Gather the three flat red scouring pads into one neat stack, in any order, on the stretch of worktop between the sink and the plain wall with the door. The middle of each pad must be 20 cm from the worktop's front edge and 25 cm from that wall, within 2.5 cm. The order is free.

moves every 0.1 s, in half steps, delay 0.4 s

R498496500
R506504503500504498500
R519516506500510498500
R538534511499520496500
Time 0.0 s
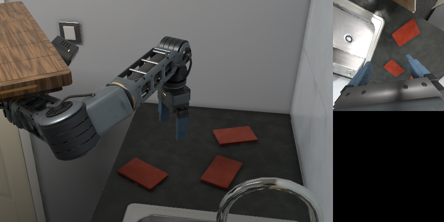C531 R508662500499600500456500590094e454616429

R558552514499530494500
R573564518501536492500e548524526
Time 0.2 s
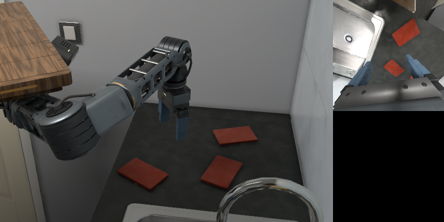C531 R508662500500600500456500590094e454616429

R579568518501538492500e550526529
R579570518499540490500e551530531
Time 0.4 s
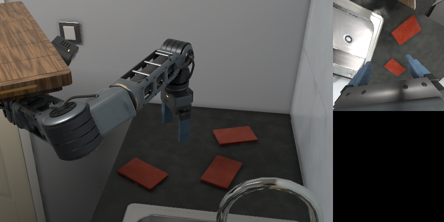C531 R510664500500600500459500591094e456616430

R579570519499540490500e551534533
R579570520501540490500e552536537
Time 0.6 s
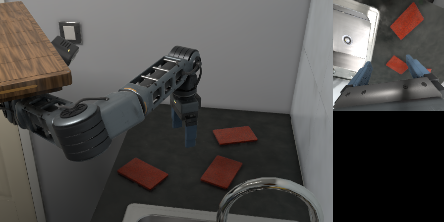C531 R518671502502600499472501596094e460618432

R581568519501540490500
R579568519501540490500
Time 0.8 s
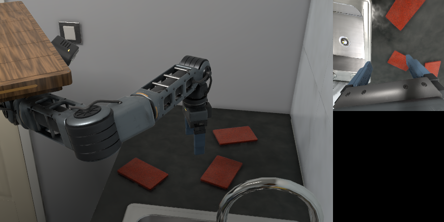C531 R527679504505600499486502599094e465621435

R579570519501538492500
R579570518499538492500e550540554
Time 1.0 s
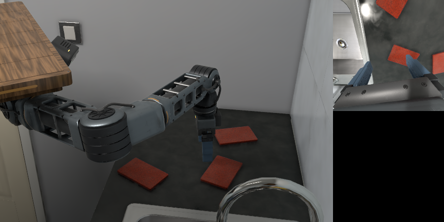C531 R535687506507600498500502600094e471625439

R579566518499538490500
R565554515499532490500
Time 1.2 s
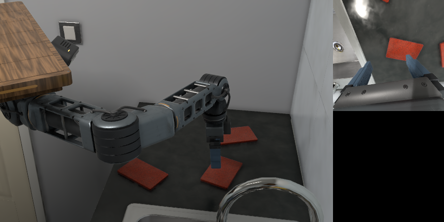C531 R544694508510599496515502599094e476629443

R546540510501524494500
R527520506501514496500
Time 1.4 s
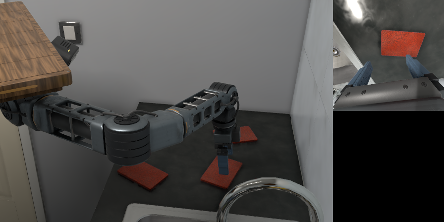C531 R552702510511599495528501596094e482634448

hold
hold
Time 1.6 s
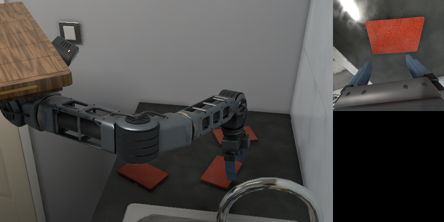C531 R561709512514599493541501591094e487638454

hold
hold
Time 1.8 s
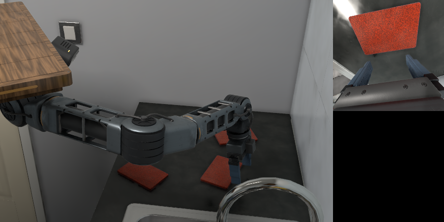C531 R564712513514599492547501589094e490641458

hold
hold
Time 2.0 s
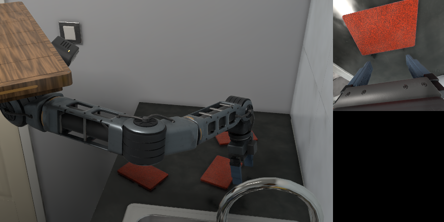C531 R566714513515599492549500587094e490642459

R496492501
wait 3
R498498500
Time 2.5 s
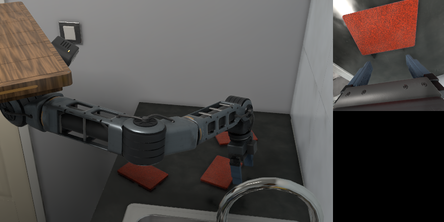C531 R566714513515599492549500587094e490642459

R496502503
R496504503
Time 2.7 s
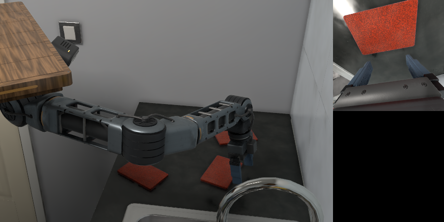C531 R565713513515599492549500587094e490642458

R497506505
R497506505
R496506503
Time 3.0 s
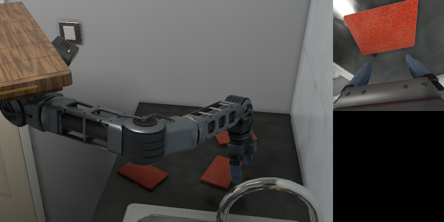C531 R565713513515599492549500587094e490642458

R498506500
R498508500
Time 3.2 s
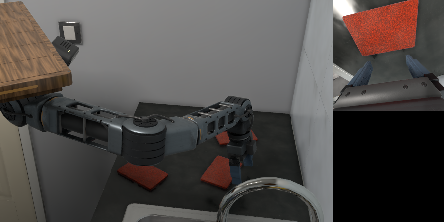C531 R565714513515599492549500587094e490643459

R498508500
R498508498e503498504
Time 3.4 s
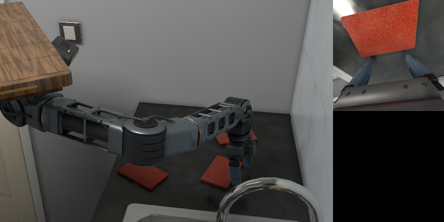C531 R565715514515599492549500587094e490643459

R498506498e504498501
R498506500
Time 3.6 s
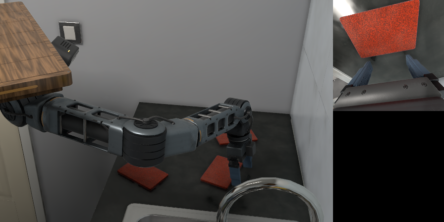C531 R565716514515599492549500587094e490644459

R498506500
R498508500
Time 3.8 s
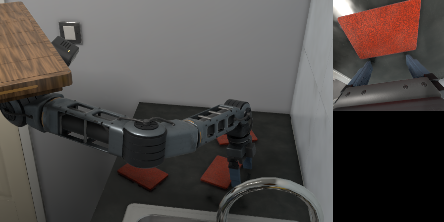C531 R565717514515599492549500587094e490645459

R498496500
hold
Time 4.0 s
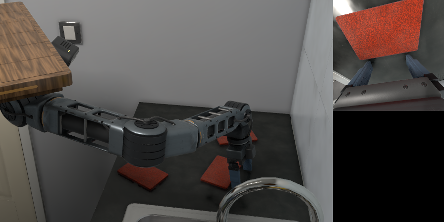C531 R565718514515599492549500587094e491644459

hold
hold
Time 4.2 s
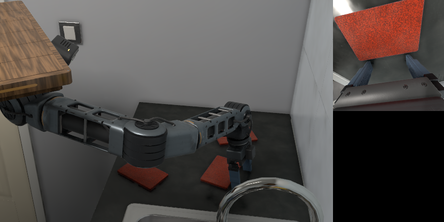C531 R565719514515599492549500587094e491645459

hold
hold
R494496503
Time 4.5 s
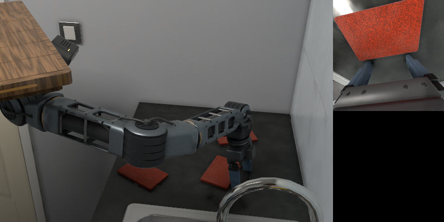C531 R565719514515599492549500587094e491645459

R489494506
R474492514
R459492524500502500500
R442496532500504500500
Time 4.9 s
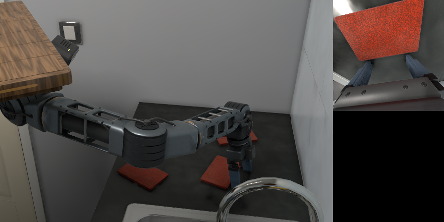C531 R565719514515599492549500587094e491645459

R428498538500506500500e495488493
R423500541500508500500
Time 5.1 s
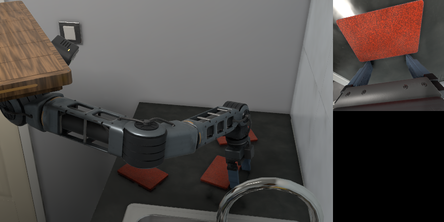C531 R564719514515599492549500587094e490645459

R421500545500508500500
R424498547500508500500
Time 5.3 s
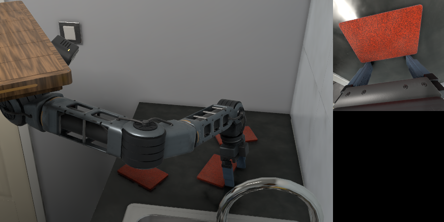C531 R559718517515598491549500587094e490644458

R424498549500508502500
R426498548502508502500e508500511
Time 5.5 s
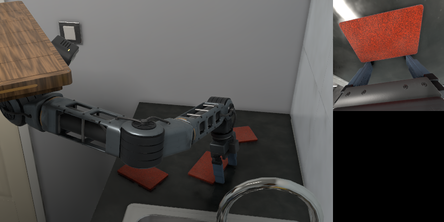C531 R553718520515598491551500586094e489643457

R426498548502506500500e511496519
R426500550500506500500
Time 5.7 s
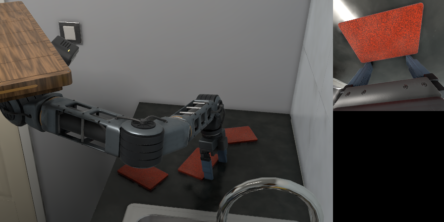C531 R544718526515598490554500584094e489643456

R427502554500508502500
R427498556500508502500
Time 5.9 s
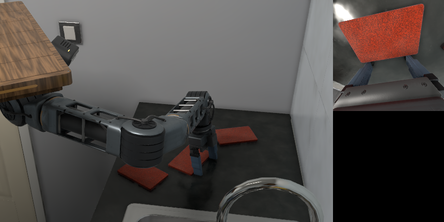C531 R536718531515598490556500583094e489643457

R429500554500506500500e522504539
R431500554500506500500e524506543
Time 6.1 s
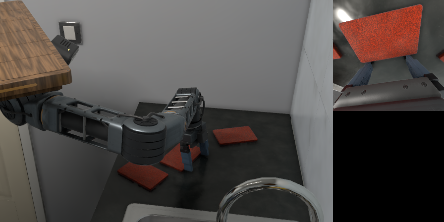C531 R529718536515598490558500581094e490642459

R431498556500508502500e525510549
R431498556500508502500e525508553
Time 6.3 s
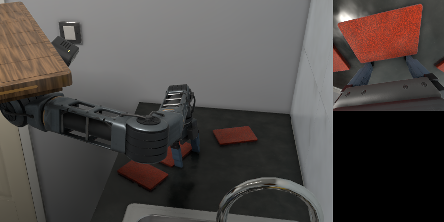C531 R521718542514598489560500580094e492643461

R429500556500506500500
R431498558500506500500
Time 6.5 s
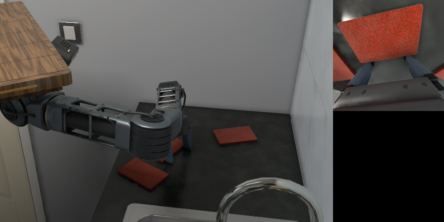C531 R514718547514598489562500578094e494644465

R431498558500508500500
R435498555502508502500e519510564
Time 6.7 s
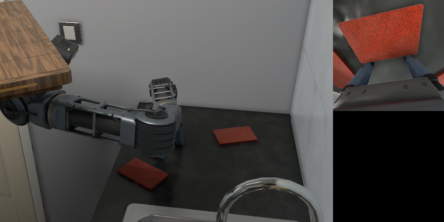C531 R507719553513598488565500576094e496645470

R439498553502506502500
R453498541502504500500
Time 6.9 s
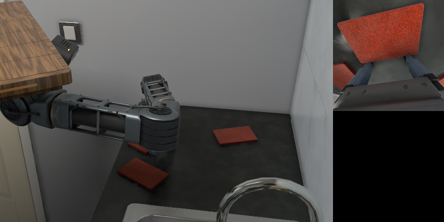C531 R502719557513598488566500575094e499645476

R469500526500504500500
R484500512
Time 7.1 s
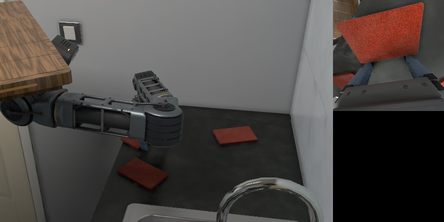C531 R493719565513598487568500573094e501647483

hold
hold
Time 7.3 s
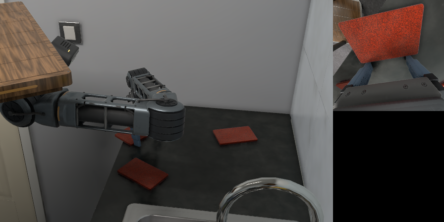C531 R487719570513598487570500572094e503647490

hold
R502488498500496500500
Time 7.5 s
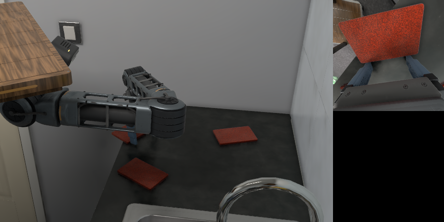C531 R485719572513598487570500571094e504648495

R508476497500490498466
R528464496499484496500
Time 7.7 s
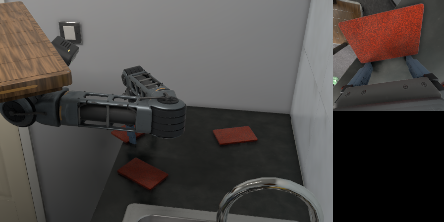C531 R485719573513598487571500571094e504649495

R550462497499478496500
R579468501499474496500e495466480
R600480505499474494500
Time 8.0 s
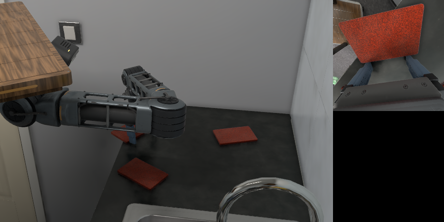C531 R484718573512598487571500571094e504648495

R612488507499472494500
R614492507499472494500e497490494
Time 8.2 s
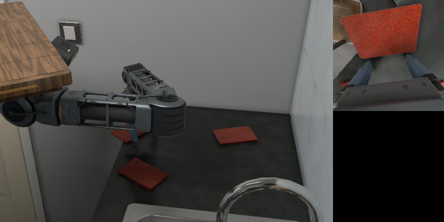C531 R486716572514598488567500574094e504646494

R616490508499472494500e500490498
R616490508499472492500e501494504
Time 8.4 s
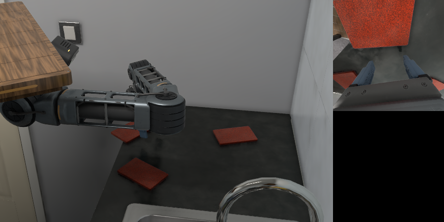C531 R492712572516598489561499580080e503642492

R614492509499472492500e501494508
R612496509497472494500
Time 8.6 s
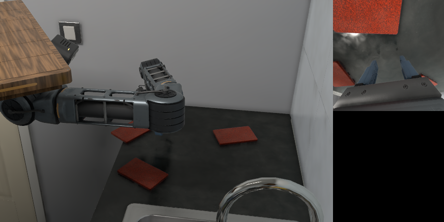C531 R506711573519598490550499586060e503641490

R614492509499472494500
R614496509499472494500e505508524
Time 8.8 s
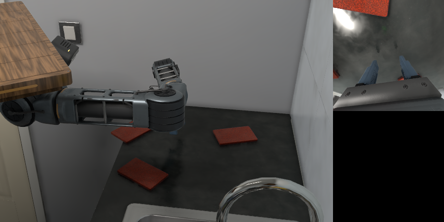C531 R519710574522597492541498591060e503640490

R614500509499472492500e506506531
R614500511499472492500e507514539
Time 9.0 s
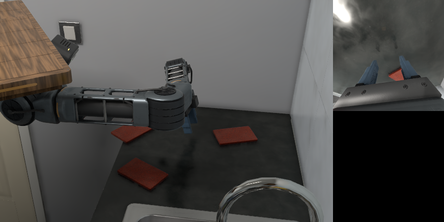C531 R531710575524597494532498595060e503639491

R614502509499472492500e508520545
R614502511499472494500e505522552
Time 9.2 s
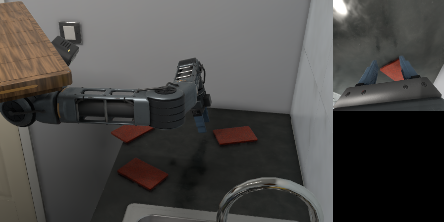C531 R543709576526596496522498598060e503640493

R611502511499474494500e504520562
R602504510499474494500
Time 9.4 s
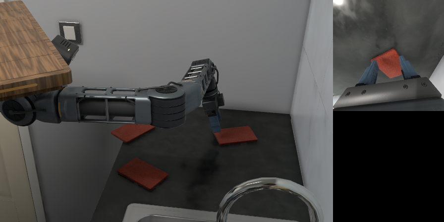C531 R555709577528596498512499599060e504640496

R580498507499480494500
R551500505499488494500
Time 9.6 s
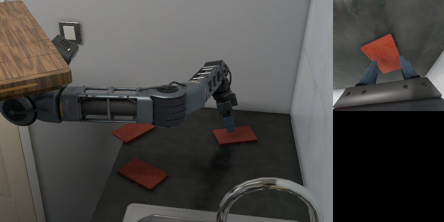C531 R564710578530595500504499600060e505642500

R525498503499494496500
R506498501
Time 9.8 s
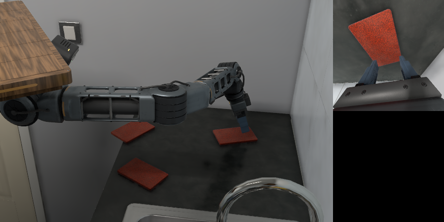C531 R579711579531595503492499600060e505645507

hold
hold
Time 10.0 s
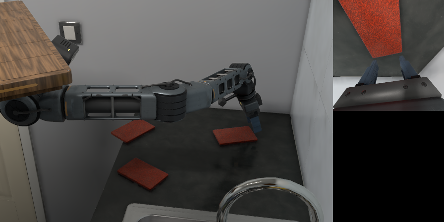C531 R587711579532595505485500599060e505647513

hold
hold
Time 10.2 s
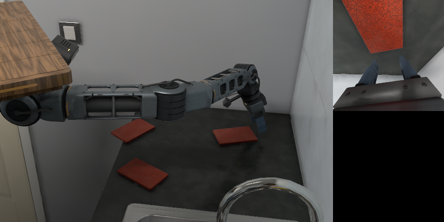C531 R592712580533594506482500598060e505648516

R502504498
R504512497
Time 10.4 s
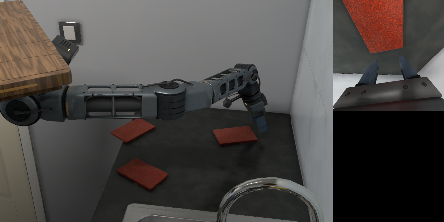C531 R592712580533594506481500598060e505648516

R499524496
R491528495500498500500
R471524498500496500500
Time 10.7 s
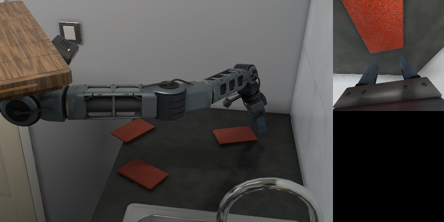C531 R592712580534594506481500598060e505648516

R450510503500494502500e501494460
R428500508501490504500
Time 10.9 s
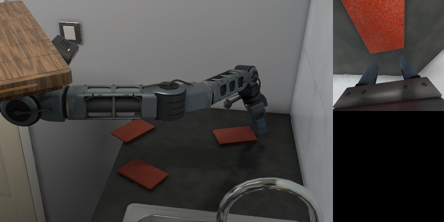C531 R592713580534594506482500598060e505649517

R415500514499486504500
R407502515499484506500
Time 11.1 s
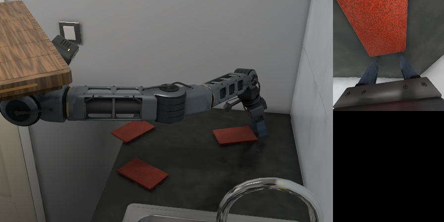C531 R592716579534594506481500598060e505651516

R407496513499482506500e496488456
R406498509499482506500
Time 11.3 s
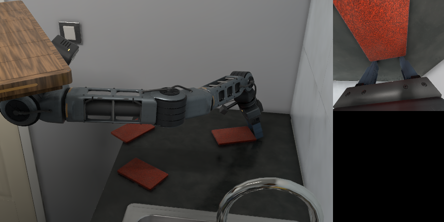C531 R587718579533594507479500598060e505650512

R408496506499482504500
R406498503497482506500
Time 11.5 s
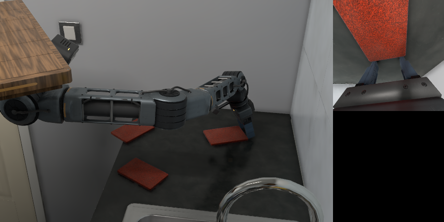C531 R581718580532594508476500597060e505649506

R405498501497484506500
R407498499497484506500
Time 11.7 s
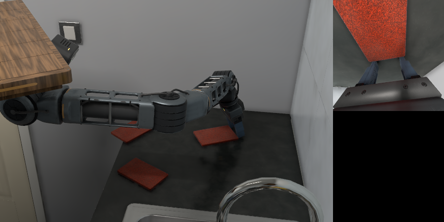C531 R571718582530595509470500595060e505648501

R413498498499484504500e497484478
R433498495499488504500
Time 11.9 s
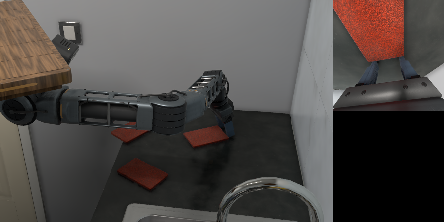C531 R560718583528595511462500593060e504648497

R455498496499492504500
R478498499
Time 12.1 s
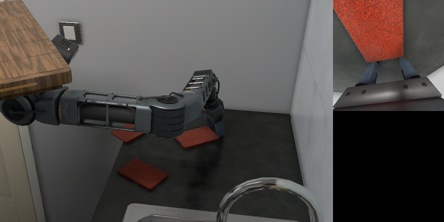C531 R552718583525596511458500591060e504647493

R492498499
hold
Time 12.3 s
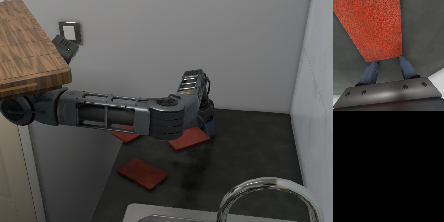C531 R541718583523597512452500588060e503646491

R498496500500500500500
hold
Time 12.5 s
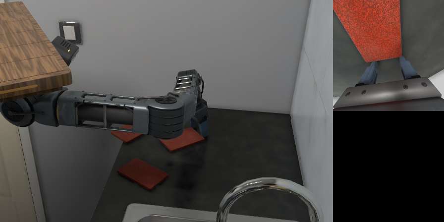C531 R536718583521597513449500586060e503645489

R500486500498500498500
R502476500494498497500
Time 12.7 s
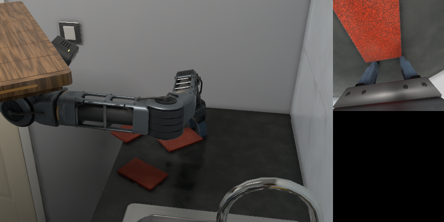C531 R535719583521597512448500586060e503645489

R492464501487498496500
R474458500481498493510
R446460501479496491500e503446536
R421470499477496491500
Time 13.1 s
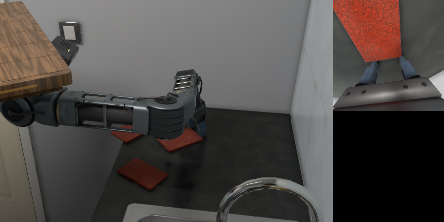C531 R535718583521597512448501586060e503645489

R403478499475496491500
R397482498475496491500
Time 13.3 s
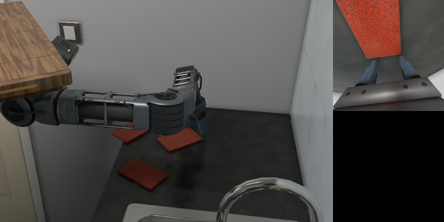C531 R535715583522597508448505585060e503642491

R393484498475496491500e501466566
R393486498475496491500e499468579
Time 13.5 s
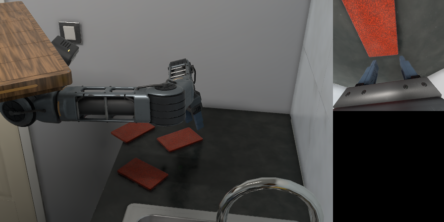C531 R530711583526597501447514584063e504636495

R393488500474496489500e498478587
R393492498475496491500e493488596
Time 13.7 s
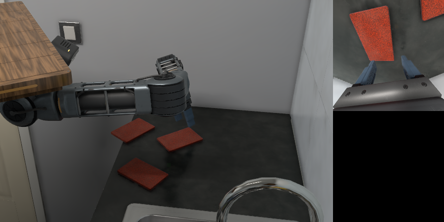C531 R520708583529595493446523581070e504632499

R393494498475496491500e489494600
R393498498475496491500e479478612
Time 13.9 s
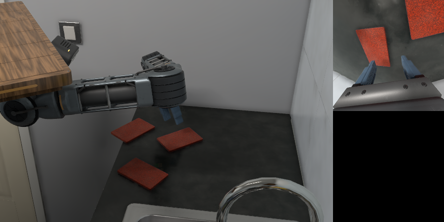C531 R512707582532594487446529579070e504629506

R395502498475496491500e466472624
R397504498475496491500e461488626
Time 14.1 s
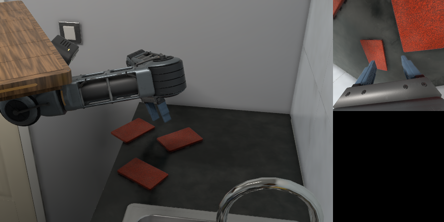C531 R498706582536590477446541574070e504626515

R399508500477496491500e449486628
R407510499479498491500e444496621
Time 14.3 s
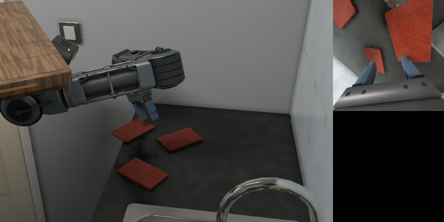C531 R487706582540586469447549569070e503625525

R427506500483498494500
R453504498488500498500
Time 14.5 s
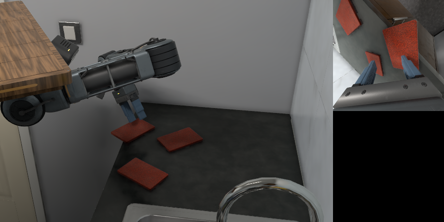C531 R476706582544582462447557563070e499622538

R477500497494500499500
hold
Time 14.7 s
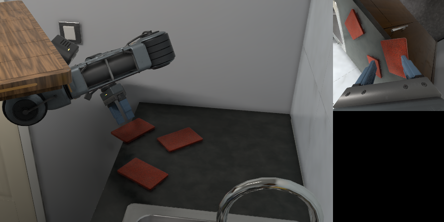C531 R469707582546578457448563558070e494621551

hold
hold
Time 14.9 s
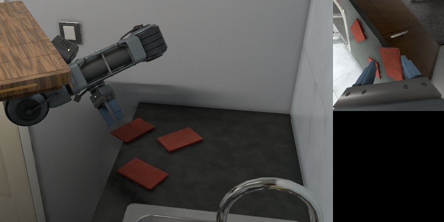C531 R458708582550572452450569552070e489621561

R498498498
R500500498
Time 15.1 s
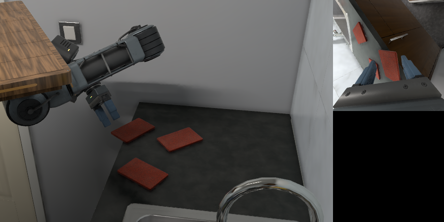C531 R456708582550570450450571550070e488623564

R505508493
R513518488
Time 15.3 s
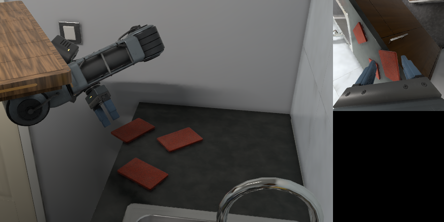C531 R455708582550570450450571550070e488623564

R522532481500498500500
R527540474
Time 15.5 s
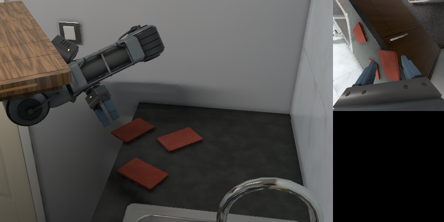C531 R455709582550570450450571550070e488623564

R528538470
R526528472
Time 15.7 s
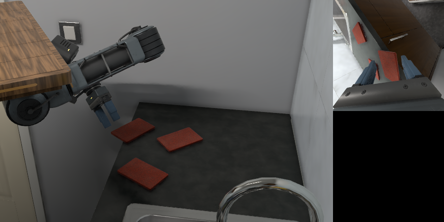C531 R456709582550570450450571550070e488624564

R521506477e513494476
R516482482502500500460e507476477
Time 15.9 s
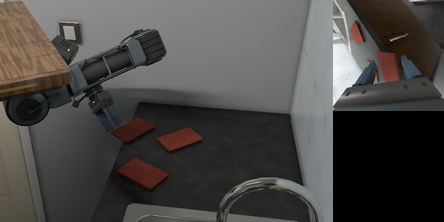C531 R459714580550570450450571549070e490626563

R512458484502500500460e504460473
R510446486500500500460
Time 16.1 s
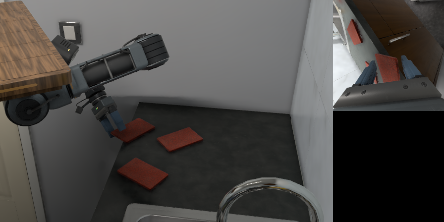C531 R461717577550570450450571549070e492628560

R509448491
R507460491
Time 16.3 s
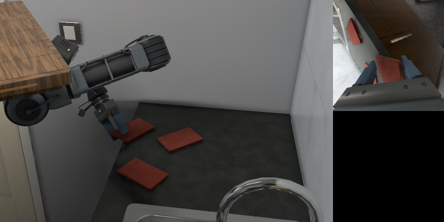C531 R464718575550570450450571549070e493629558

R503476494500500500460
R499490496500500500463
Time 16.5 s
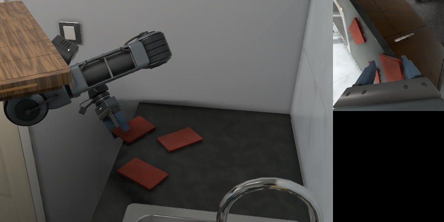C531 R465714573550571451450571550070e494625555

hold
R498498500500500500473
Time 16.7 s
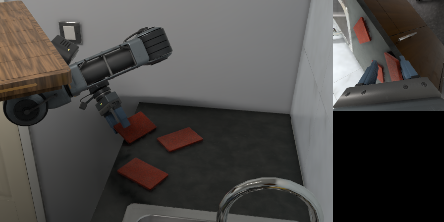C531 R466709572550571450450571550056e494620552

hold
hold
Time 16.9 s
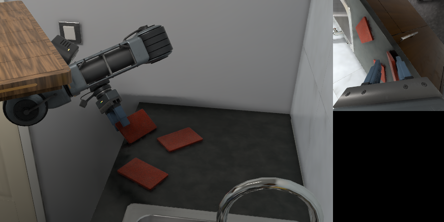C531 R467707572550571451450571550038e494618550

hold
R500496498
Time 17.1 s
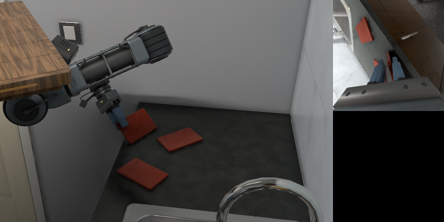C531 R466707572550571450450571550024e494618550

R503486495500502500500
R509474495
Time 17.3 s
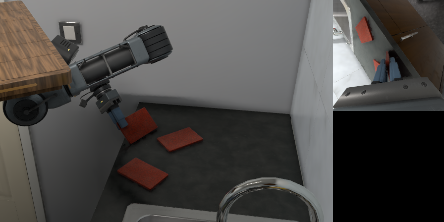C531 R467707572550571450449571550013e494618550

R525462491500506500500
R541454486500510498500
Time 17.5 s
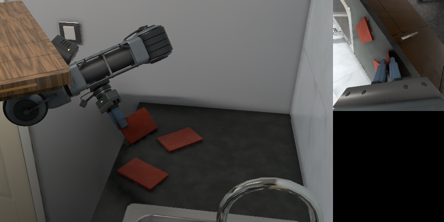C531 R466708572550571450449571550012e494618550

R562460481500512498500e506460441
R580472477500514500500
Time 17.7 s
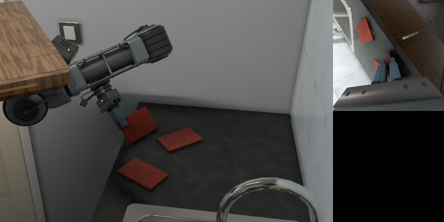C531 R467706572550571450450571550012e494618550

R589486474500516500500
R591494473500518498500
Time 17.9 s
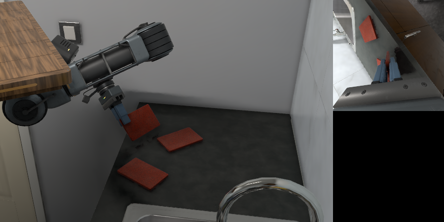C531 R469703571549571449450571551012e494615546

R587502474500516498500
R582508477500514500500e509504460
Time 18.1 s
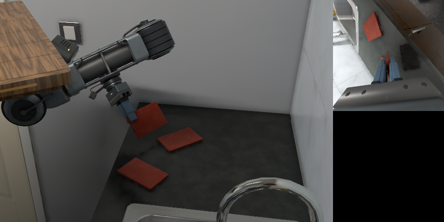C531 R475699569547571447453571553012e495610540

R560508482500512500500
R539504489500508498500
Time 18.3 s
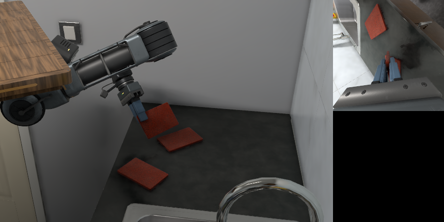C531 R487698566543571444457571556012e496609533

R518502496
hold
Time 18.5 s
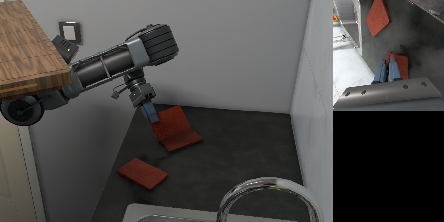C531 R496698564539571441460571559012e498609527

hold
R498496498
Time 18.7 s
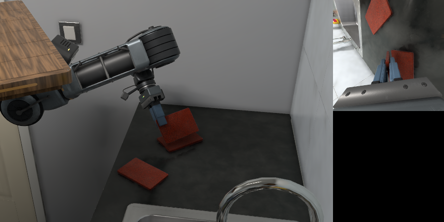C531 R502700562536571439463571560012e498610524

R498498498
R496504499502502500500
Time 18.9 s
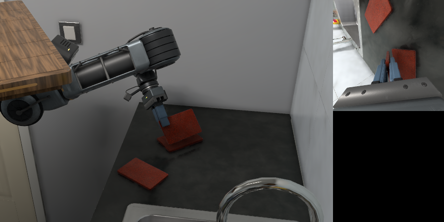C531 R504700562536570439464571560012e499610523

R494510499502504500500
R494516499500506500500
R496520501500506498500
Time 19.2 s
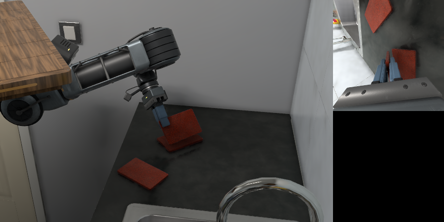C531 R504700562537570439464571560012e499610523

R496516501
R498508500502500500540
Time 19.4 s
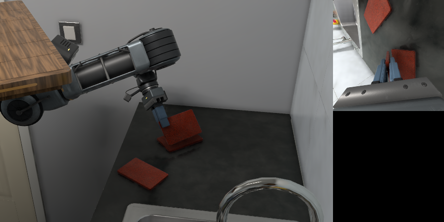C531 R504701562536571439464571561012e499611523

R498502498500500500540
R498498498500500500540
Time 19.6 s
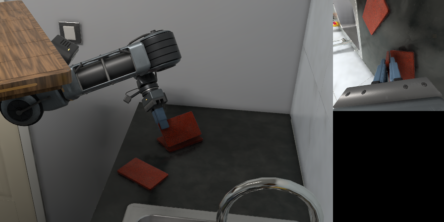C531 R503703562535571438466571562012e499612524

R498498500500500500540
R498496498500500500540
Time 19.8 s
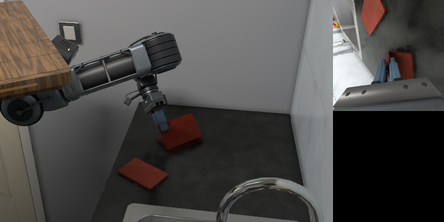C531 R503705562535570438467571562012e500614525

R498496498500500500536
hold
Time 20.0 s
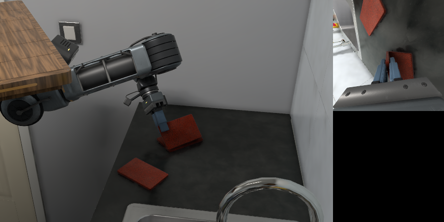C531 R503705562535571438467571562012e500615525

hold
hold
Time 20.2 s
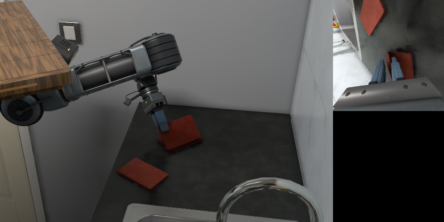C531 R503705562535571438467571562025e500615525

hold
hold
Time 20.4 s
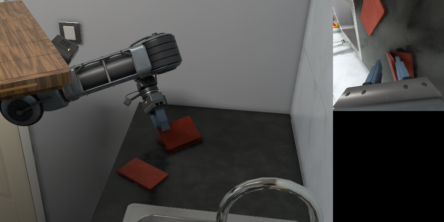C531 R503705562535570438467571562038e500615525

hold
R502508498
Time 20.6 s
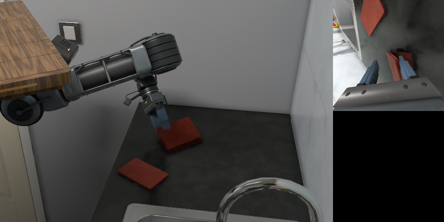C531 R503705562534571438467571562056e500615525

R506516497
R506522499
R501520506
R491514519e499510524
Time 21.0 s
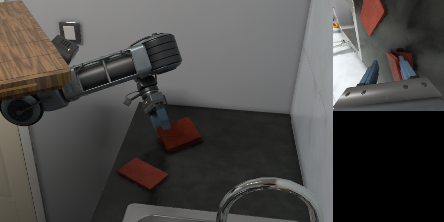C531 R503705562534571438467571562056e500615525

R480504533
R475492538504502499500
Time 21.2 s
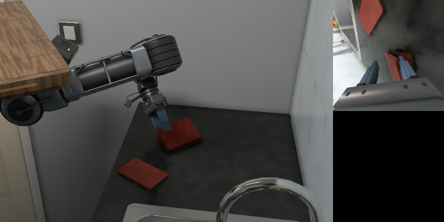C531 R504707561534571438467571562056e501616525

R476482533506506499505
R484468514512514496500
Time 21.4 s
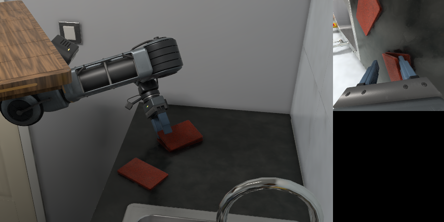C531 R504710562534571438467571562056e501618526

R489462491516520496500
R497472460520526495500
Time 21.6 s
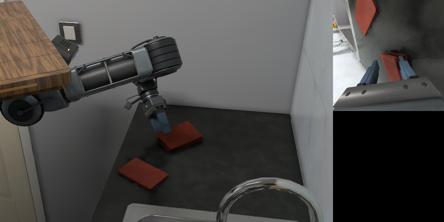C531 R503710565535570438467571562055e500619529

R500484437521528493500e500470413
R504492425523530493500e497472402
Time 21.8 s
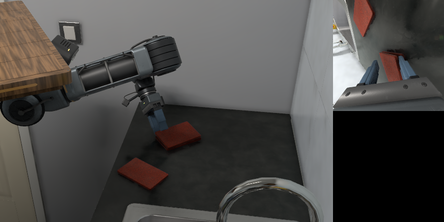C531 R500709569534571439468570564056e500619531

R504494425523530493500e495482392
R504498423524530495500e497512375
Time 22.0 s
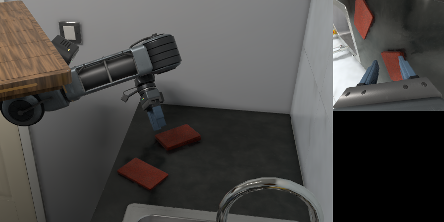C531 R499705568531574440474567570056e500616528

R504500423523530493500e491520374
R504502425523532493500
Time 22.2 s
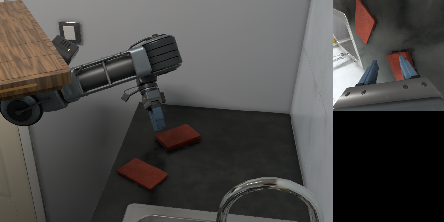C531 R499704564527577442480563575060e500613519

R504502427523530493500e473520378
R504504427524530495500e468538371
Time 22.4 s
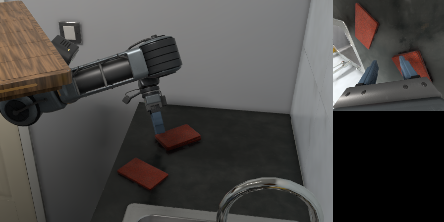C531 R500704555523582448493555583060e500611508

R504506425523530493500e459536374
R506508427523530493500e448520386
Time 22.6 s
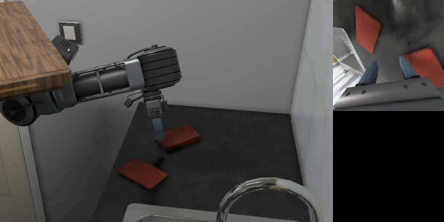C531 R500704547519586453504548588060e499613495

R504510427523530493500
R506514427523530493500
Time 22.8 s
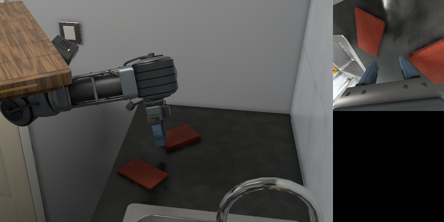C531 R501704541517588457513542590060e496615482

R506518427523530493500
R506520428523530493500
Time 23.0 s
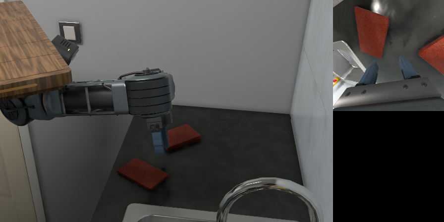C531 R502705531514592464526531591060e492619468

R505520431521530493500e422526418
R504516443518524496500e433522436
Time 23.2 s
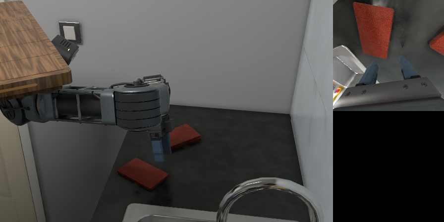C531 R502707524513595471537523590060e485620457

R503512459512516496500e452516458
R501504480506508497500
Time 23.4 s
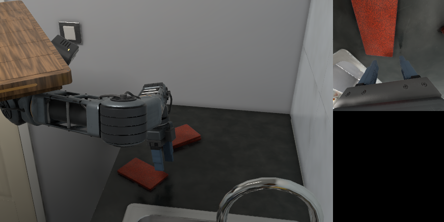C531 R503709516513597478547514587060e478623446

hold
hold
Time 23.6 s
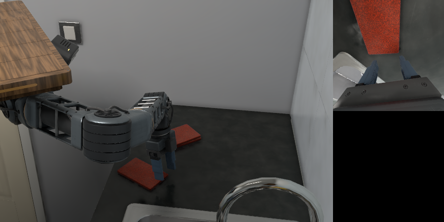C531 R504711509513598484557506582060e469626437

hold
R496504501
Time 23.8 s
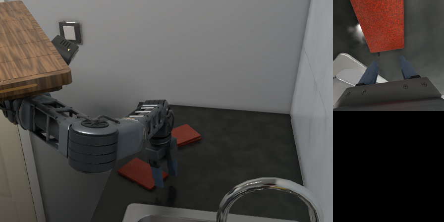C531 R505713504513598488562501578060e464628432

R496514501
R493522505
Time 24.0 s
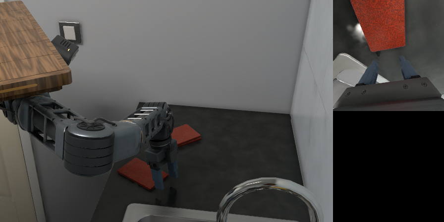C531 R505713503513598489563500578060e463628431

R487522512
R481516525500492500500
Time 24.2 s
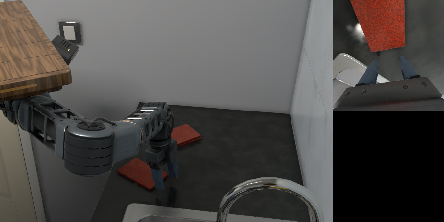C531 R505713503514598489563500578060e463628431

R481506539500484500500
R480500549500476500500e532500524
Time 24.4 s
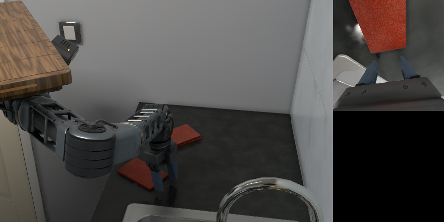C531 R504715503514598489563500578060e463630431

R480498557500468500500e536498529
R478498562500464500500e539500533
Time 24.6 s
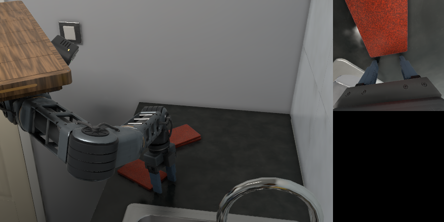C531 R503718505514598489563500578060e464632431

R472498564500464500500e539504533
R470498563500464500500e539504537
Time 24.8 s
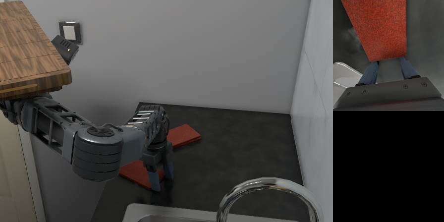C531 R502719508514598490559500581060e466633433

R467498557500462500500e535502536
R465498553500464502500e533502534
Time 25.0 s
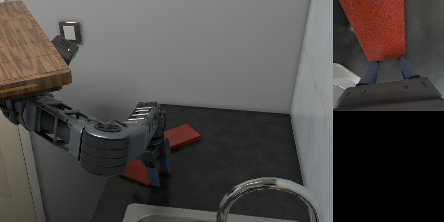C531 R500718515516598492546500589060e470632436

R462500548500466502500e528506530
R471498536500474500500e524500525
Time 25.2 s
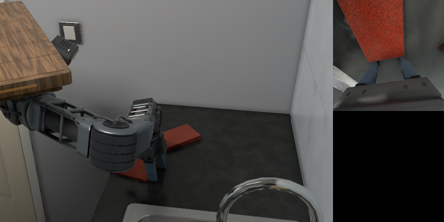C531 R498719520516598493538500593060e474633440

R477498523500484500500
R487498512
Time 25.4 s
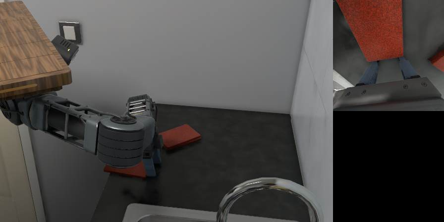C531 R494718527518598496522500598060e478633444

R496498503502498502500
hold
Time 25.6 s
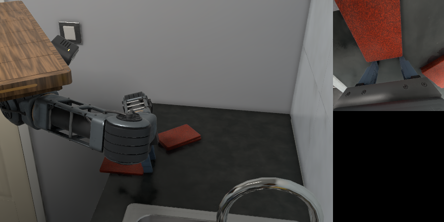C531 R490719532518598498510500599060e481633447

R500498498500500500500
R500496500
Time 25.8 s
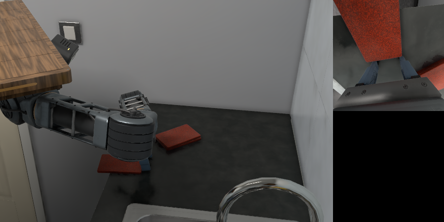C531 R488718534518598498505501600060e483633449

R500488500498500500500
R500476500494500501500
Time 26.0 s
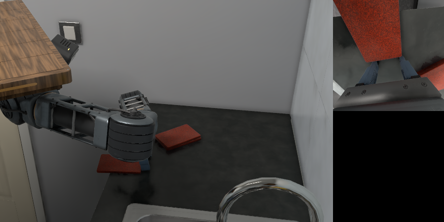C531 R488719534517599499505500600060e483633450

R498460500488502502500
R492452501482502504510
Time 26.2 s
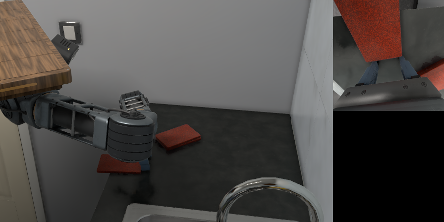C531 R488719534517599499505500600060e483633449

R475460505477502507500
R457472510471502508500e542458587
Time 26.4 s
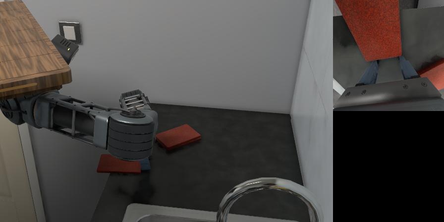C531 R489717534517599498505501600060e483633450

R442482516467502509500
R434488517463502509500
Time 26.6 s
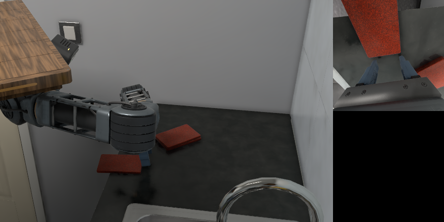C531 R489713534516598493506506600060e484629452

R428492518463504509500
R428492520463504509500
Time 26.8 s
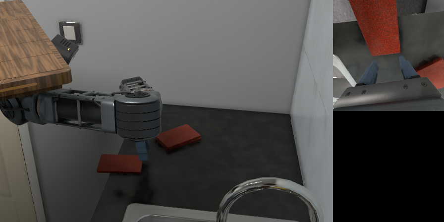C531 R485710535513598484506515599064e487625458

R430494520463504509500
R430498520465504509500
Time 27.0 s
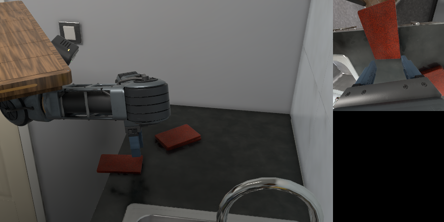C531 R481708536511596475506524597070e492621468

R432502519465504511500
R436504519467502511500
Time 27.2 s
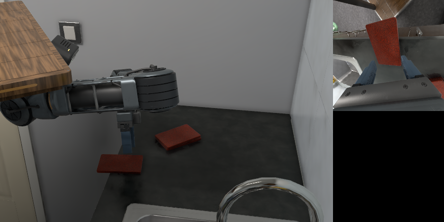C531 R474708538508592462506537593070e498620482

R452502515475502507500
R469502508484502504500
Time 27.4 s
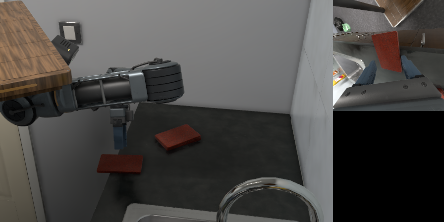C531 R465707541503585447506553585070e501622496

R484500502
R494498499498500500500
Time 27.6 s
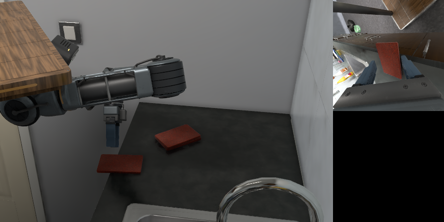C531 R460708542500580439505561579070e503625508

hold
R498498500
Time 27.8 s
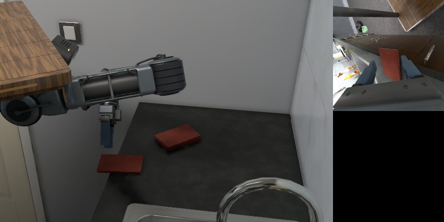C531 R454708544498572431503569572070e504629518

R498500498
R499510494
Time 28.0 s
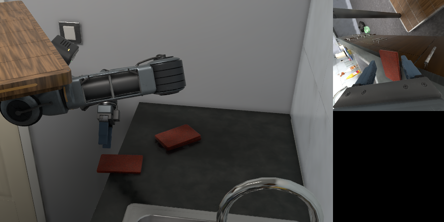C531 R452709545497571429503571571070e504630521

R498520486
R499532476e504518487
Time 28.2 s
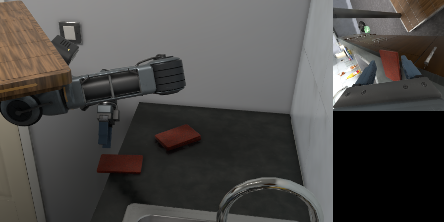C531 R452708545497570429503571570070e504630521

R497538466e504520483
R497536462
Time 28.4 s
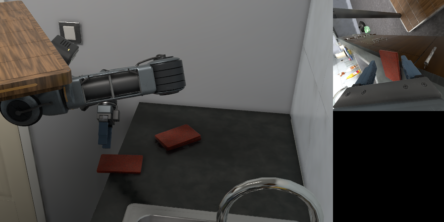C531 R452709544497570429503571570070e504630521

R497528464
R498504470
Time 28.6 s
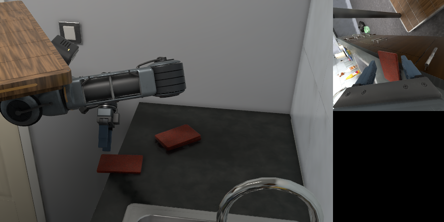C531 R452712543497571429503571570070e504632521

R499478476500500500460
R498456482500500500460
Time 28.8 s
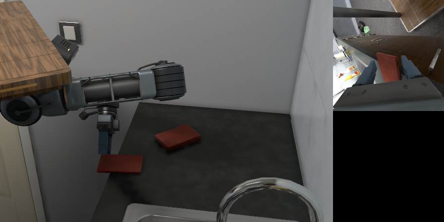C531 R452716539497570429503571570070e505634519

R498446484500500500460
R498450486500500500460
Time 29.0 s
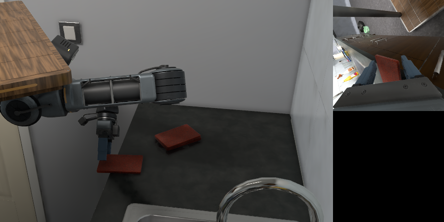C531 R452719535497570429503571570070e505636517

R496462488500500500460
R497478492500502500464
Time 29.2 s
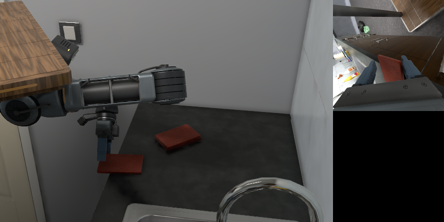C531 R452716533497571429503571571070e505634514

hold
hold
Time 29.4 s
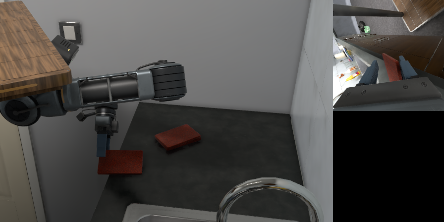C531 R452710532497571429503571571054e504630511

R498498500500500500483
hold
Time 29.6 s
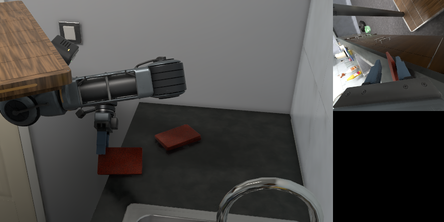C531 R452707531497571429503571571036e504627509

hold
hold
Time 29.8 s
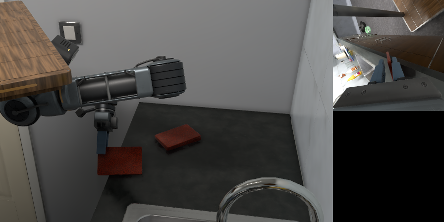C531 R452707531497571429503571571018e504626509

R500496500
R505486503500496500500
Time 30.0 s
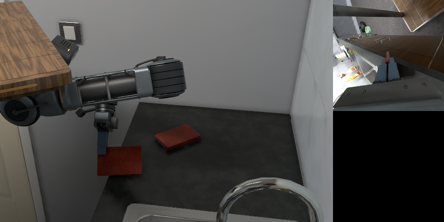C531 R452707531497571429503571571008e504626509

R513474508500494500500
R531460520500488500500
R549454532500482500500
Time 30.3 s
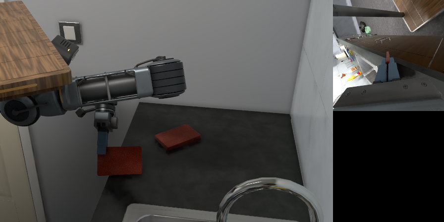C531 R452707531497571429503571571008e504626509

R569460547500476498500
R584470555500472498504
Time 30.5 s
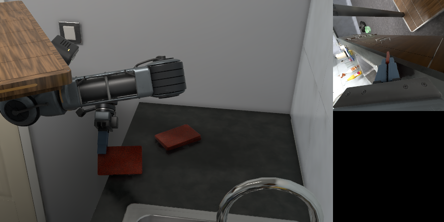C531 R452706531497571429503571571008e503625509

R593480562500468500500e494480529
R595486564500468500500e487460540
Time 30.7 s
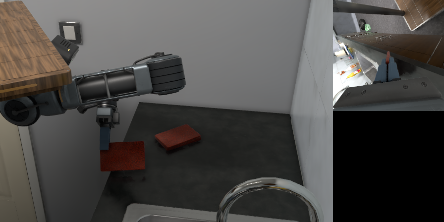C531 R455703533500571429500571571008e503622509

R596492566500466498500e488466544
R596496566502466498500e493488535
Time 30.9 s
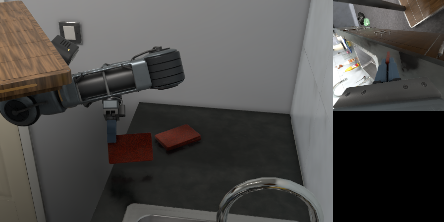C531 R462698538506571430494571571009e502618510

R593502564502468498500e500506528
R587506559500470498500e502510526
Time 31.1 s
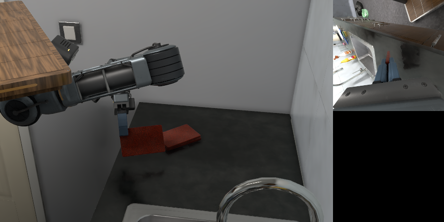C531 R472696544513571431486571570009e501616512

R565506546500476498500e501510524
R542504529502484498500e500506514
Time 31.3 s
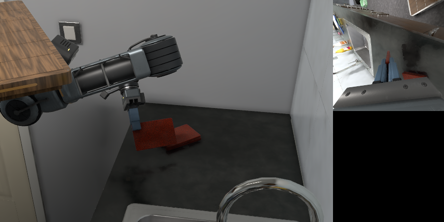C531 R482696551521571432478571567009e500612517

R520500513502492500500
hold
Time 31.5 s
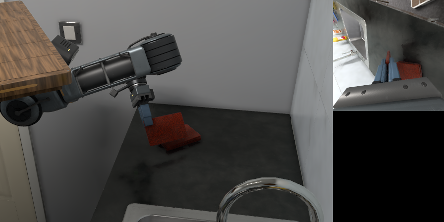C531 R492696558528571435471571565008e500613520

R500498500
hold
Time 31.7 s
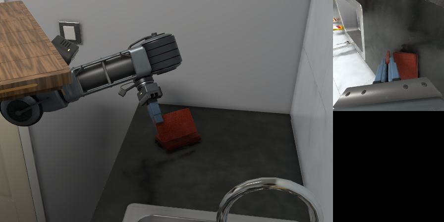C531 R500697563534570438466571561008e500614522

hold
R496504499500502498500
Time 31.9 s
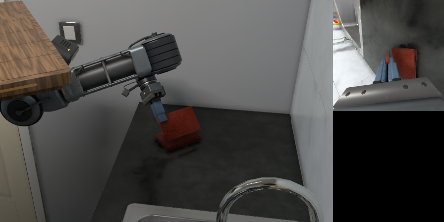C531 R502697565536571439464571561008e500614523

R492510497499504496500
R492518497499506496500
R492520497499506496500
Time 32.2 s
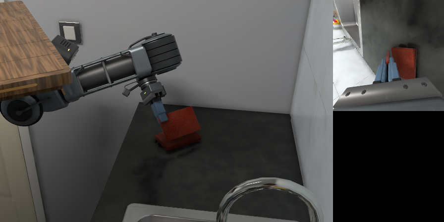C531 R502697565536571439464571561008e500614523

R496516499
R498508500500500500540
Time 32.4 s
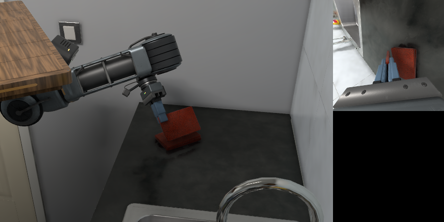C531 R502697565536571439464571561008e500614523

R498502500500500500540
R498498498500500500540
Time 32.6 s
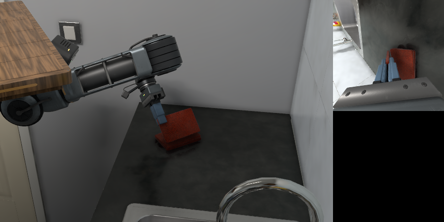C531 R501700565536570438466571561008e500616524

R498498498500500500540
R498496498500500500536
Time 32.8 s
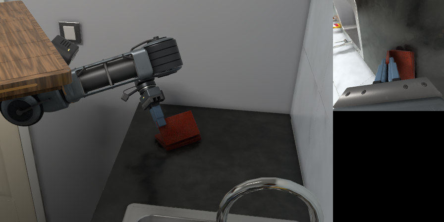C531 R501702565536569437468572562008e501618525

hold
hold
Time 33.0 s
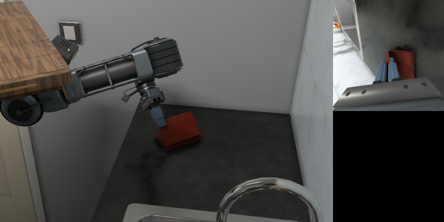C531 R501703565536569437468572562011e501618525

hold
hold
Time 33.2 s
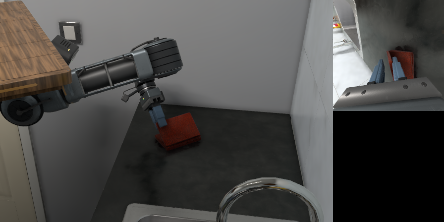C531 R501703565535569437468572562029e501618525

hold
hold
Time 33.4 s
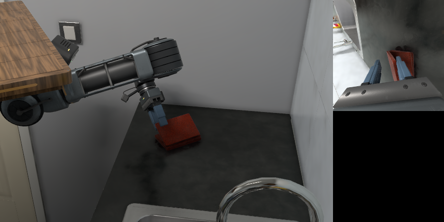C531 R501703565536569437468572561047e501618525

hold
R500498498
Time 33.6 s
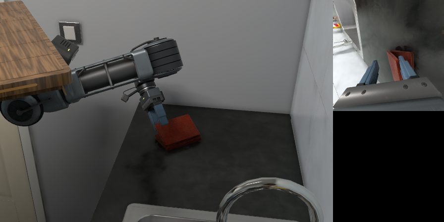C531 R501703565536569437468572561056e501618525

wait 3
R502506498
R503514495
R506520497
R503520504
R494514515
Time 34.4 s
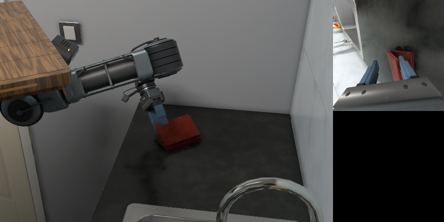C531 R501703564535569437468572562056e501618525

R483504526e496504531
R478496533e488486546
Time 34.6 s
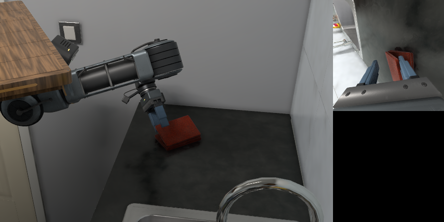C531 R502705564535569437468572562056e501620525

R477490537e483474551
R477472535e483468539
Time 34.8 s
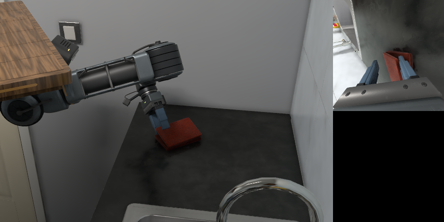C531 R502707565535569437468572561056e502622526

R478452533e484468528
R483434523e485462510
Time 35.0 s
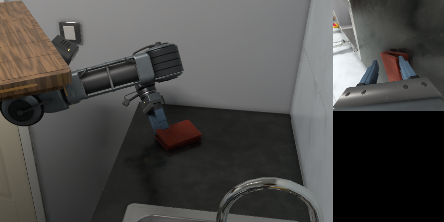C531 R501708567535569437468572561056e501623529

R490426514e486456498
R495434505
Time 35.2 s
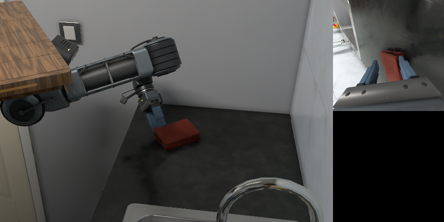C531 R499708570536569437468572561056e500620534

R498452500
R500474498
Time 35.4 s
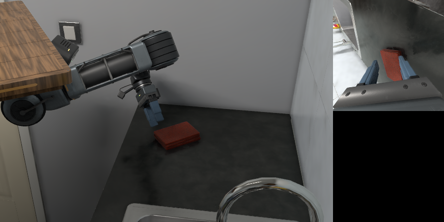C531 R497703575536569437468572561056e498616537

hold
R498496498
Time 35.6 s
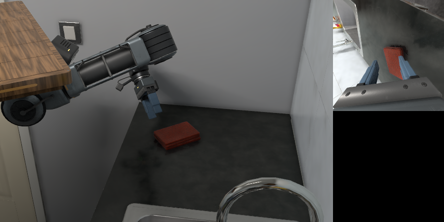C531 R495696576536569437468572561056e496612537

hold
hold
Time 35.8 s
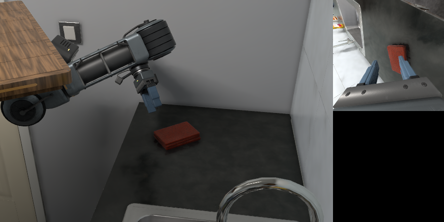C531 R495691577536569437468572562056e496609536

hold
hold
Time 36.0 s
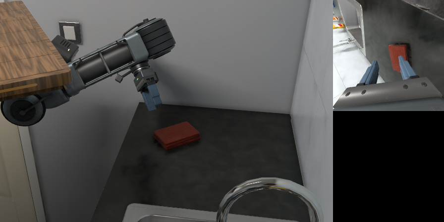C531 R495689577535569437468572561056e495608536

hold
hold
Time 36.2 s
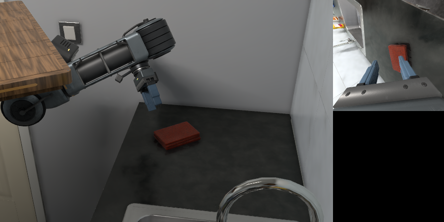C531 R495689577535569437468572561056e495608536

hold
hold
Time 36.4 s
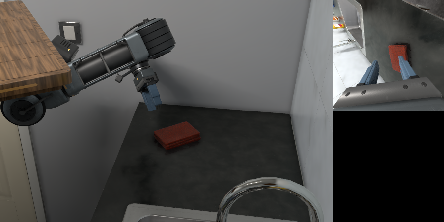C531 R495689577536569437468572561056e495608536

hold
hold
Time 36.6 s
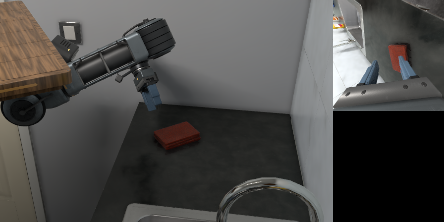C531 R495689577536569437468572561056e495608536

done
